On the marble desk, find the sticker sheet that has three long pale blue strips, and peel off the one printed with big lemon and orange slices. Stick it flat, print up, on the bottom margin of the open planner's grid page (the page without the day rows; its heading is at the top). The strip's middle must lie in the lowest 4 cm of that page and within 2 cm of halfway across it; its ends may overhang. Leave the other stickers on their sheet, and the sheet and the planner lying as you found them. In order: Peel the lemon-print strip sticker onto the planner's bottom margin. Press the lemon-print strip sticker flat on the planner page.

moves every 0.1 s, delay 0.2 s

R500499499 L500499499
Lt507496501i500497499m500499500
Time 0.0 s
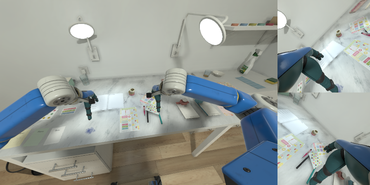C540 R524593341500600500489500599096t515488623i521606624m504606625e607567303 L441593330500600500511500401096t515512623i521394624m504394625e377580269

Lt537473501i501491496m500491499
Lt558443487i503475486m500478495
Lt551418467i505469479m500461483
Lt512411453i505470475m500464479
Lt487436462i503484485
Lt479466479i501496496m500491491
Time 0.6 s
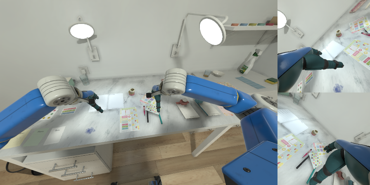C540 R524593341500600500489500599096t515488623i521606624m504606625e607567303 L441593330500600500511500401068t578448605i525368609m504363616e377580269

Lt489490494i499502502m500499499
Lt495505505i493527520m500522515
Lt492520511i490559528m500576518
Lt482534511i492580521m501601483
Lt470544501i497565507m502581455
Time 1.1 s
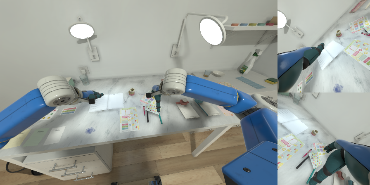C540 R524593341500600500489500599096t515488623i521606624m504606625e607567303 L441593330500600500511500401027t559401578i524365606m504353608e377580269

Lt471536496m502536454
Lt479525493i501512498
Lt491511497i500502499
Li500503499m500500498
Rm500498500 Lt498502499i500504499m500500499
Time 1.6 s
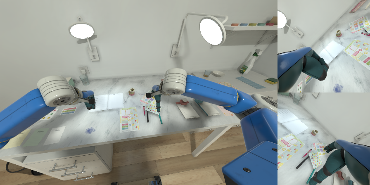C540 R524593341500600500489500599096t515488623i521606624m504606625e607567303 L441593330500600500511500401000t524453583i517446626m506456576e377580269

Ri498500500m500481499 Li500502499
Ri496500500m500456485 Lt499501498i500502499
Ri495500500m501444462
Rm502457456 Lt500500499i500502500
Ri498500500m502481468 Li500502500
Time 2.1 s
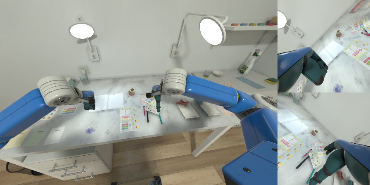C540 R524593341500600500489500599086t515488623i519605624m504574618e607567303 L441593330500600500511500401000t521456581i517452624m506456575e377580269

hold
Rm501498493 Li500499500
Rt500501500i499499500m500500495
R498500498t500511501i499489501 L503501499501502500500i500498501
R494503497501500500500t500514501 L508504498502506500500
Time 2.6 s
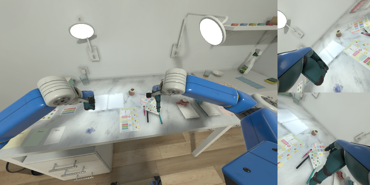C540 R524593341500600500489500599071t515488623i516605624m506543577e607567303 L441593330500600500511500401000t521456580i518454624m506456575e377580269

R489507495503499500500t500515501i500485501 L514509497503512499500
R485510494504499500500t500513500i500487500 L519514496503516498500
R483512493504499501500t500513500i500487500 L522517496504518498500
R482513492503500501500t500513500i500488500 L523517496504519498500
R482513492503500501500t500506500i500495500 L522517497505519498500
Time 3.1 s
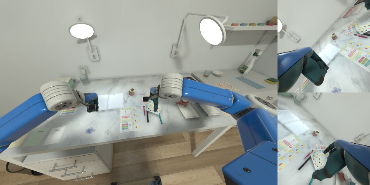C540 R519596340500600503488497599043t515507624i515586625m506544575e603570306 L447598330502600503494503400000t521456580i518453624m506456575e377584266

R482513492504499500500t501518498i502483498m500500497 L523517497504519498500
R482513493504499500500t500502500i500497500m500499500 L523517496504518498500
R482513493504499500500t500498500i500499500m500500501 L523517497505518498500
R482513493503499501500t499495501i499505501 L522518497505519498500
R482513492503499501500 L522517497504519498500
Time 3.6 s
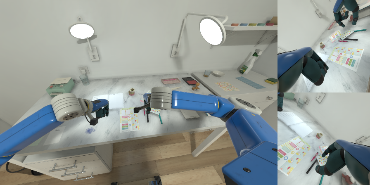C540 R510603337499600509488491599020t516522624i516571625m506543573e595577309 L459607329506599509463511408000t521456580i518453624m506456575e378591262

R482513492504500501500t500501500 L522517496504519498500
R482513493504500501500 L523516497504519498500
R484511494503499500500 L520515497504517499500
R488509494502499500500 L516512497503513499500
R492505496 L510507498502508499500
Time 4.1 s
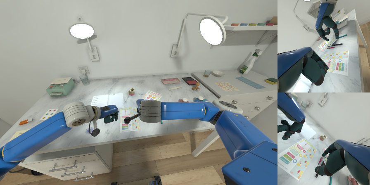C540 R501610334498599515487485598026t515518624i515575626m506544575e587583312 L470616328513598513436518426000t521456580i518453624m506456575e381595261

R497502497501500501500 L506502498501504499500
hold
R501499499 L501499499
hold
hold
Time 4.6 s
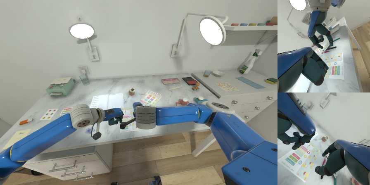C540 R498613333497599517486483598026t515518624i515575626m506544575e585584312 L474619327515598514429521433000t521456580i518453624m506456575e381596261

hold
R501498499e500496501 L500498499
R501497499
hold
L501498499
hold
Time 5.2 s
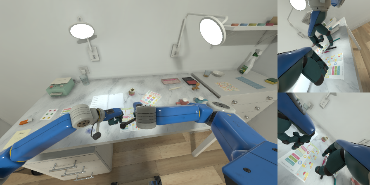C540 R498612333497599517486483598026t515518624i515575626m506544575e585583312 L474619327515598514429521433000t521456580i518453624m506456575e381596261

hold
R501503497504500500500 L504502499501503499500
R502507495508500501500 L507505499502507497500
R502511493513500502500 L511510499503511495500
R503513492516500502500 L513511499504514494500
R503516491518500502500 L515513500504515493500
R503516491518500503500e501513493 L515513500504516493500
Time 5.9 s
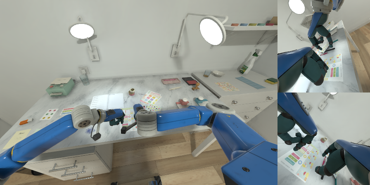C540 R499615332496596526487474596026t515518624i515575626m506544575e586585311 L476621327520597515424525440000t521456580i518453624m506456575e381597260

R502516491518500503500 L515513500504515493500
R502515491517500503500 L514513500504515493500
R502513492515500502500 L512511500504512494500
R502510494511500501500 L510507500503510495500
R501505497507500501500 L506504499
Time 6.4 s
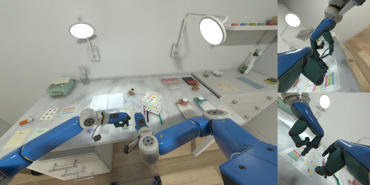C540 R499623328492583556489444582026t515518624i515575626m506544575e586594307 L484628327536592514415539465000t521456580i518453624m506456575e384599261

L503500499501502499500
L501499499
R501499499
hold
R501501499 L500501500
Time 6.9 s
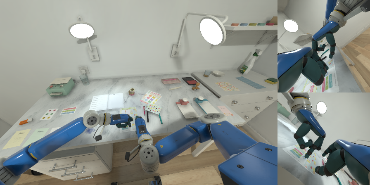C540 R500625328491578562489437577026t515519624i515575626m506544575e585595306 L487630327540591513414542472000t521456580i518453624m506456575e385601262

R501504499 L500505500
R501506499 L500507499
R500505499 L500506499
R500503499e499499501 L500504499
R500502499 L500503500
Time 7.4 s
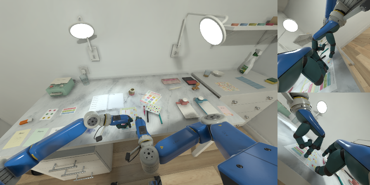C540 R500627328491578562489437577026t515518624i515575626m506544575e586596305 L486632327540591513414542472000t521456580i518453624m506456575e385602261

L500502499
hold
Li499499500
Rt500498500
hold
Li499498501
R500499501t500497501
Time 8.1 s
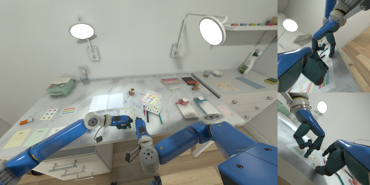C540 R500628328491578562489437577024t515520624i515575626m506544575e585596305 L486633328540590514414543472000t521456580i517453624m506456575e386602261

hold
hold
R501501501 L501502500
R500501502t500497500 Li499500500
R500501503
R500501503
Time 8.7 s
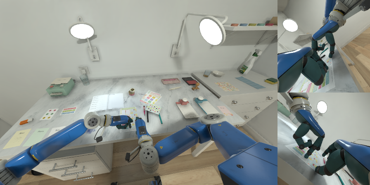C540 R500628328491578562489437577025t515519625i515575626m506544575e586596306 L486633328540590514414543472000t521456580i517452625m506456575e386602261

Li500499500
R501501502
hold
R501500502 Li499497501
hold
R501499501
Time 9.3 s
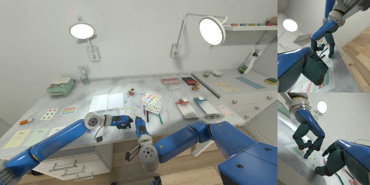C540 R500628329491578562489437577026t515518624i515575626m506544575e586596306 L487633328540590514414543472000t521456580i517453624m506456575e386603262

R501499501
R501498501
R501497501t501500500
R501496501
R500495501
R500494501t500502500
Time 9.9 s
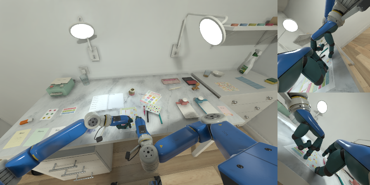C540 R500627329491578562489437577028t515516625i515575626m506544575e586595306 L487633328541590513414543472000t521456580i517452625m506456575e386602261

R500494502t500503500
R500494503
R500494504t500504500
R500494504
R500494505t501505500 Li500499500
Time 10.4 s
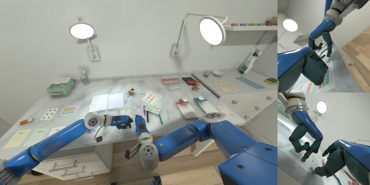C540 R500625330491578562489437577028t515516625i515575626m506544575e586595306 L486633328540590514414543472000t521456580i517452625m506456575e386602261

R500495506
R500496507
R500497507e500494503 Li499498501
R499498507t500499500e499494504 L500501499i499497501
R499497506t500498500 Li499498501
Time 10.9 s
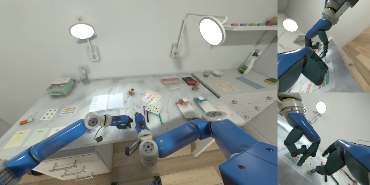C540 R499622332491578562489437577023t515521625i515575626m506544575e586592307 L487633328540590514414543472000t521456580i517453624m506456575e386602261

R499498506
R500498507t500498500
R500500506
R500501505
R500503502 Li500499500
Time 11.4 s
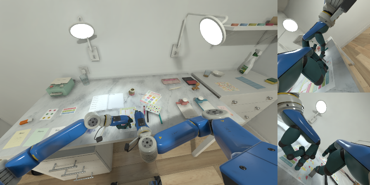C540 R499622336491578562489437577025t515519625i515575626m506544575e586591308 L486633328540590514414543472000t521456580i517452625m506456575e386602261

R500505500
R501506497
R501507496497500500500 Li499497501
R501508496493500499500t500501500i500499500
R501507498488500498500t500506499i500494499m500500499
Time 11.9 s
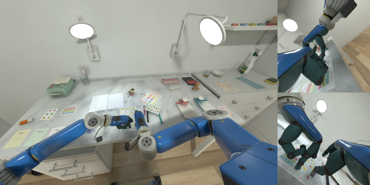C540 R499624336491578562489437577026t515519625i515575626m506544575e586592307 L487633328540590514414543472000t521456580i517453624m506456575e386602261

R501505498485500498500t500501500i500499500e502493503 Li500499500
R500502499488500498500t500508499i500493499m500500498
Rt500499500i500501500m500500501
Rt500499500m500500501 Li500502499
R501499499
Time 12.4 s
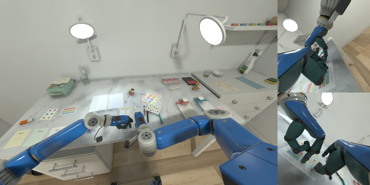C540 R499628335494588547488453587019t515523624i515570625m506544573e587590308 L486633328541590514414543472000t521456580i517451625m506456575e386602261

Li500502499
Li500501500
Li500502500
hold
Li500502499
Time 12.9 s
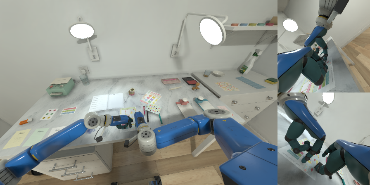C540 R499628335494588546487453587022t515521624i515573625m506544574e587590308 L487633328541590514414543472000t521456580i517451625m506456575e386602261

R501499500497500500500t500505500i500496500
R501501501490500499500
R500501501484502498500
R500502501482505498500t500504500i500496500
R500501500484509499500t500503500
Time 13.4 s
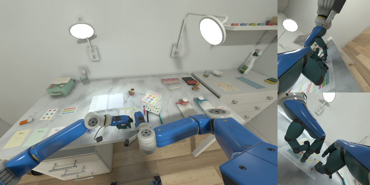C540 R499629335495592539487461591016t515525624i515570625m506544574e587589308 L487633328540590514414543472000t521456580i517453624m506456575e386602261

R500501499490511499500t500503500i500496500e486503504
R500500497495511500500t500504500i500496500
R501499496499509500500i500496500
R501499496500506500500t500504500i500496500
R500500496t500503500i500496500 Li500499500
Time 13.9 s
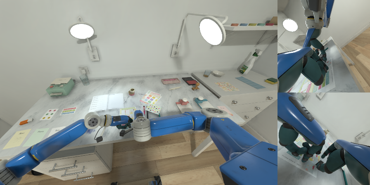C540 R499630334500598521502479598009t515530624i516565625m506544574e582592310 L487634328540590514414543472000t521456580i517453624m506456575e386603261

R500500496500501500500t500504500i500496500
R500500496t500504500i500496500
R500499497i500496500
R500500497t499504500i500496500
R500499497t500504500i501495500 Li499498500
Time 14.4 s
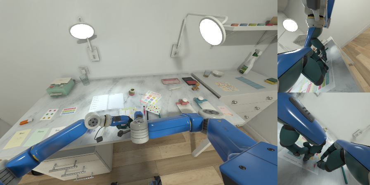C540 R499630332501598521506479598001t516535624i516559625m506544574e580593309 L487634328540590514414543472000t521456580i517453624m506456575e386603261

R500499497t500504500i501495500
Rt500504500i501495500
Rt500504500
R500498500t500502499i500497499 Li499498500
R500493501t501505498i501494497m500500498 Li499497500
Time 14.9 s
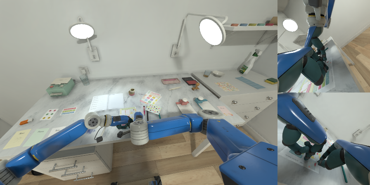C540 R499631331501598521506479598000t515540625i517553626m506544574e580593309 L487634328540590514414543472000t521456580i517453624m506456575e386603261

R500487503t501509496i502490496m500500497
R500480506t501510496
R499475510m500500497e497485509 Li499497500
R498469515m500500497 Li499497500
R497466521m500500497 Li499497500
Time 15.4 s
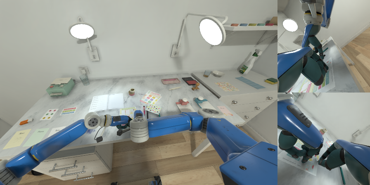C540 R499625333501598521505479598000t515541624i518552625m506544572e580590311 L487634328540590514414543472000t521456580i517453624m506456575e386603261

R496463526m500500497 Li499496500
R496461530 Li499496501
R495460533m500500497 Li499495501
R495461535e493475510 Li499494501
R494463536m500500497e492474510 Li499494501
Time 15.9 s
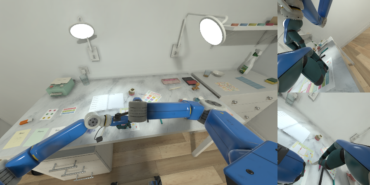C540 R497608345501598521505479598000t515542623i518552625m506544567e577580316 L487633328540590514414543472000t521456580i517452624m506456575e386602261

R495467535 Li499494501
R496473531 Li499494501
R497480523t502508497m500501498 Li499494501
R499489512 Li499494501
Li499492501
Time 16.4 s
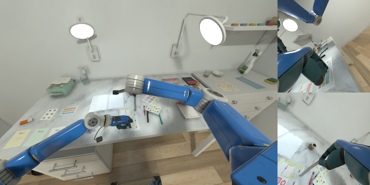C540 R495592362501598520505480598000t515542623i518552625m506544564e574570320 L487633328540590513414543472000t521456580i517451625m506456575e386602261

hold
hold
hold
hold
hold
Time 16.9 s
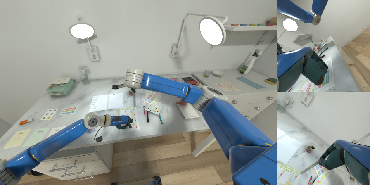C540 R494591364501598521505479598000t515542623i518552625m506545563e573570320 L486634328540591513414543472000t521456580i517450625m506456575e386602261

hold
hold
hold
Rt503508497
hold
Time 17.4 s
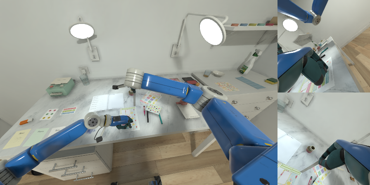C540 R494591364501598521505479598000t515542623i518552625m506545563e574570320 L486634328540591513414543472000t521456580i517450625m506456575e386602261

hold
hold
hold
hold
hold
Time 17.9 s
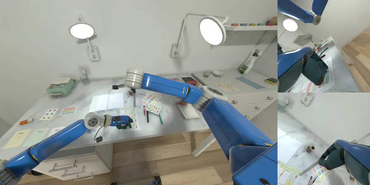C540 R494591364501598521505479598000t516541623i518552625m506545563e574570320 L486634328540590513414543472000t521456580i517450625m506456575e386602261

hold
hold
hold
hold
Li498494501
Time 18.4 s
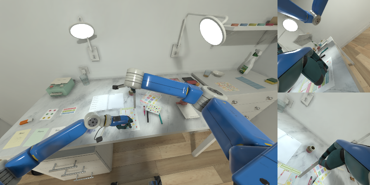C540 R494591364501598521505479598000t516541623i518552625m506545563e574570320 L486634328540591513414543472000t521456580i517450625m506456575e386602261

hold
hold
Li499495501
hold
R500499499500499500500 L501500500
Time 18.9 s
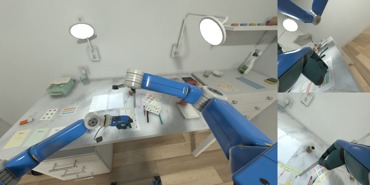C540 R494591364501598521505479598000t516541623i518552625m506545563e574570320 L486634328540591513414543472000t521456580i517450625m506456575e386602261

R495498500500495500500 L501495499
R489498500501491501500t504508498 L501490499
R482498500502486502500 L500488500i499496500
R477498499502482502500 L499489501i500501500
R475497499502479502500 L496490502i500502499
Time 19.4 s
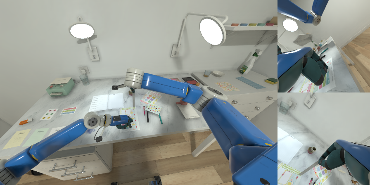C540 R491591364499598521498479598000t516541624i518551625m506545563e573570320 L486632327540591513414542472000t521456580i517449625m506456575e385601261

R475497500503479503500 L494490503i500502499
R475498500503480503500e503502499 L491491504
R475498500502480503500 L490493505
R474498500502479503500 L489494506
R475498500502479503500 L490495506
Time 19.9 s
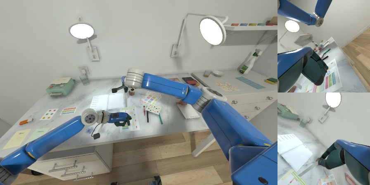C540 R478590364488597523466474590000t516541624i518552625m506545563e573570320 L483627329540591513414542472000t521456580i517452624m506456575e383599261

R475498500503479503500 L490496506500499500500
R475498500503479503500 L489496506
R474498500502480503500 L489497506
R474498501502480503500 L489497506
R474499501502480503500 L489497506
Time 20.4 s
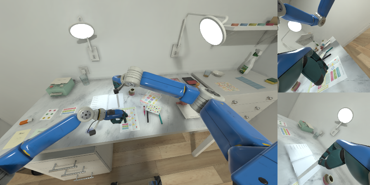C540 R464590365476595520437469571000t516541624i518552625m506545563e571571320 L478626333540591514414542471000t521456580i517452624m506456575e382597261

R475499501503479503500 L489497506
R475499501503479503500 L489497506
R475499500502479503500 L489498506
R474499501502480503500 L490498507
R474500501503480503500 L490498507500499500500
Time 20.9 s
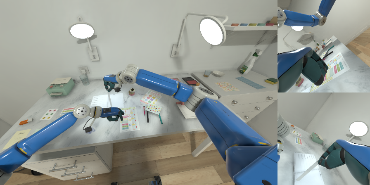C540 R451590365466593513418464544000t516541624i518552625m506545563e563570322 L472625336540591514414542471000t521456580i517452624m506456575e381597260

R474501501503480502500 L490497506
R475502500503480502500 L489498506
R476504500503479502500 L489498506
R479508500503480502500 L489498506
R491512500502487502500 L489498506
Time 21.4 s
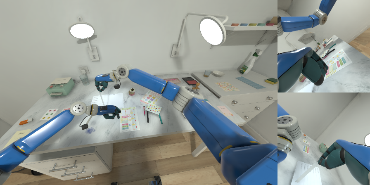C540 R437591366460591504409460513000t516541624i518552625m506545563e546572322 L466625340540591514415543470000t521456580i517452624m506456575e381596260

R504515500 L489498506e498496502
R517516502 L490498506
R524515504 L491498506500499500500
R531517505 L490499507
R536520505e527514498 L489499506
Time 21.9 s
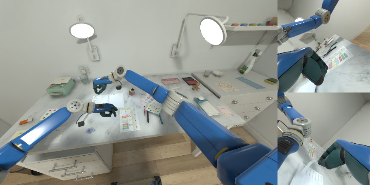C540 R437598367458591499409458498000t516541624i518552625m506545563e544577320 L461624343540590514415543470000t521456580i517452624m506456575e381595260

R539525506e528515497 L489499506
R540528506 L489498506
R540533506 L489499506
R539534506 L489499506
R537534505 L489499506500499501500
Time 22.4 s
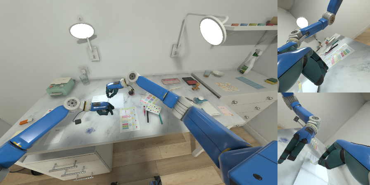C540 R454610370458591500409458498000t516541624i518552625m506545563e558585317 L455624346540590514415543470000t521456580i517452624m506456575e381595261

R534531505 L490498506
R528526504 L491498505
R523521503 L494499504
R516515501 L497499502
R512509501
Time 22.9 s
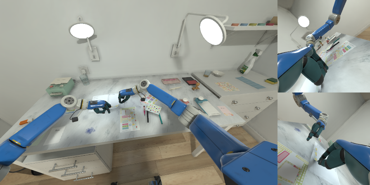C540 R470626373458591499409458498000t516541624i518552625m506545563e565593313 L450624349540591514415542469000t521456580i517452624m506456575e381594261

R507504500
hold
hold
hold
hold
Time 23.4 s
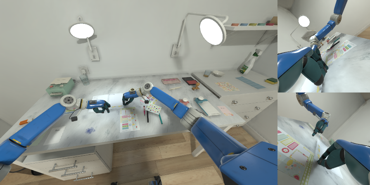C540 R474630373458591499409458499000t516541624i518552625m506545563e566595312 L449625350540591514415542469000t521456580i517452624m506456575e381594262

hold
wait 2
L499499518
L498501537
L498508546
L499516540
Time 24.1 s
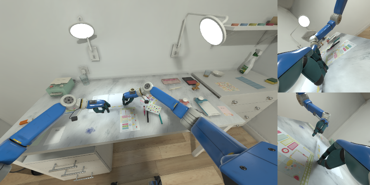C540 R474630373458591500409458498000t516541624i518552625m506545563e566595313 L448625355540591515415542469000t521456580i517452624m506456575e384595268

L500515523
L500509508
L500505500
L500504499
L501503499
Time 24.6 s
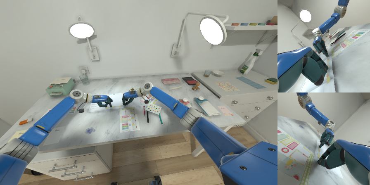C540 R474630373458591499409458498000t516541624i518552625m506545563e566595312 L448631368540591514415542469000t521456580i517452624m506456575e392596276

L500500499i499497501
L500497499
L502494499
L511491501i500498501e501495505
L518492502i500503499e504496507
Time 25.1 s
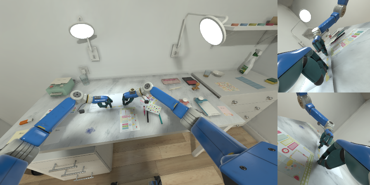C540 R474630373458591499409458499000t516541624i518552625m506545563e566595312 L448631368540591514415542469000t521456580i517450625m506456575e392596276

L519498502e506500507
L513505501i500503499
L506506501i500501500
Rt503506498i501493497 L502505500
R499497499t501502499i500498499 L501503499
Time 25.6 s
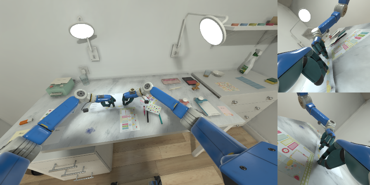C540 R474630373458591499409458499000t516541624i518552625m506545563e566595312 L454631369539591514415542469000t521456580i517452624m506456575e393596278

Rt500499500i500501500
R500497499t500497500i500503500
R503497499t500499500i500501500
R505497499t501497500i500503500
R507497499t500494500i499507500m500500501
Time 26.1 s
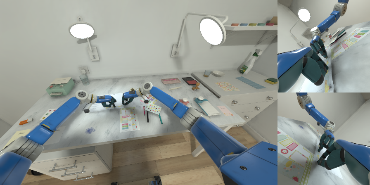C540 R474630373458591499409458498000t516540624i518553625m506545563e566595312 L454632369540591515415542469000t521456580i517452625m506456575e394597278

R510497500t500486500i498511500m500499505
R512496500t499491500i498506500m500499504
R514493500t499489500i498509500m500499507e510496500
R516488499t499495500m500500504e513493501 L501500499
R520479500t499495500i499508500m500501504 L501497498
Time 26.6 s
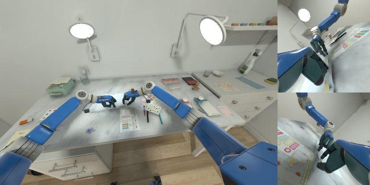C540 R478628373458591500409458498010t516528624i516563625m506544567e570594312 L454632369540591515415542469000t521456580i517452625m506456575e394597278

R523472500t500496500m500500502 L502493499i500499500
R524469501t500485500i500515500m500500502 L511491501
R522471502t500475500i500525500m500500502 L520492503i500499500
R521472503t500468499i500532498m500500502 L521499502
R520474503m500500502 L514505502i500498501
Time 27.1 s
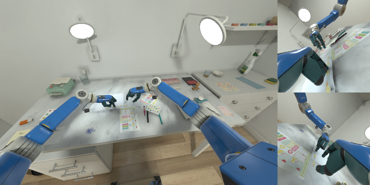C540 R488618374458591500409458499029t515516624i515577626m506544572e579589312 L457630369540591514415542469000t521456580i518454624m506456575e395596280

R516478502 L507507500i500498501
R512484501 L503506499
R506491499
hold
L500497499i499500500
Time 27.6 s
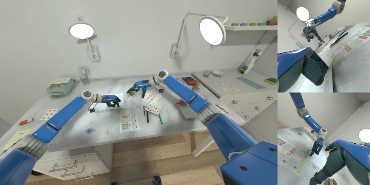C540 R496608375458591500409458499071t515488623i515605624m506544574e583586312 L462633370540591514415542469000t521456580i518452625m506456575e397598280

R501499500 L501493500
L510491501
L518492502
L519498502
L513504502
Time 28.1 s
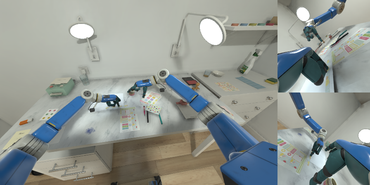C540 R496608375458591499409458498071t515488623i515605624m506544574e583586312 L463631370539591514415542469000t521456580i517452625m506456575e397597281

L506507500
L502506499
L500503499
hold
hold
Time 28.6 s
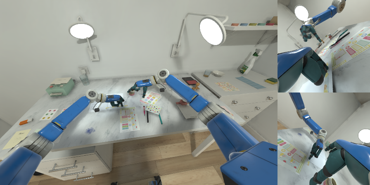C540 R496608375458591499409458498071t515488623i515605624m506544574e583586312 L468633371540591514415542469000t521456580i517452625m506456575e400598283

hold
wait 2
L500494499
L499487499e495493502
L495475498e490488501
L489467495e486485499
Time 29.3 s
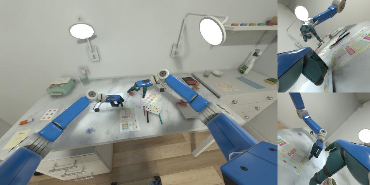C540 R496608375458591499409458499071t515488623i515605624m506544574e583586312 L468631371540591514415542469000t521456580i517452625m506456575e399597283

L477463490e481485493
L467463486e476484487
L459466484e475485483
L456470483e476486482
L455475482e478488480
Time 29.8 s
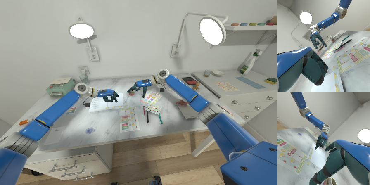C540 R496607375458591499409458498071t515488623i515605624m506544574e583586312 L456615367539591515415542469000t521456580i517452625m506456575e389590278

L456477482e480488481
R500498499 L463481485e484488484
L472486488
L485493493
hold
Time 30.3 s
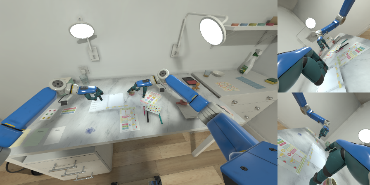C540 R496607375458591499409458498071t515488623i515605624m506544574e583586312 L436605359540591515415542469000t521456580i517452625m506456575e379584269

hold
hold
hold
L501498499
hold
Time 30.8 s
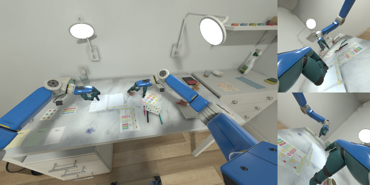C540 R496607375458591499409458499071t515488623i515605624m506544574e583586312 L435605359540591514415542469000t521456580i517452625m506456575e379584268

hold
L501498499
hold
hold
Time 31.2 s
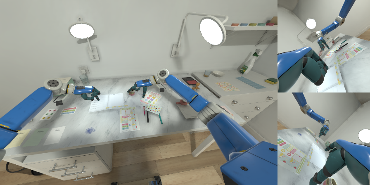C540 R496607375458591499409458498071t515488623i515605624m506544574e583586312 L435605359540591514415542469000t521456580i517452625m506456575e379584268

hold
hold
hold
L501498499
hold
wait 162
done
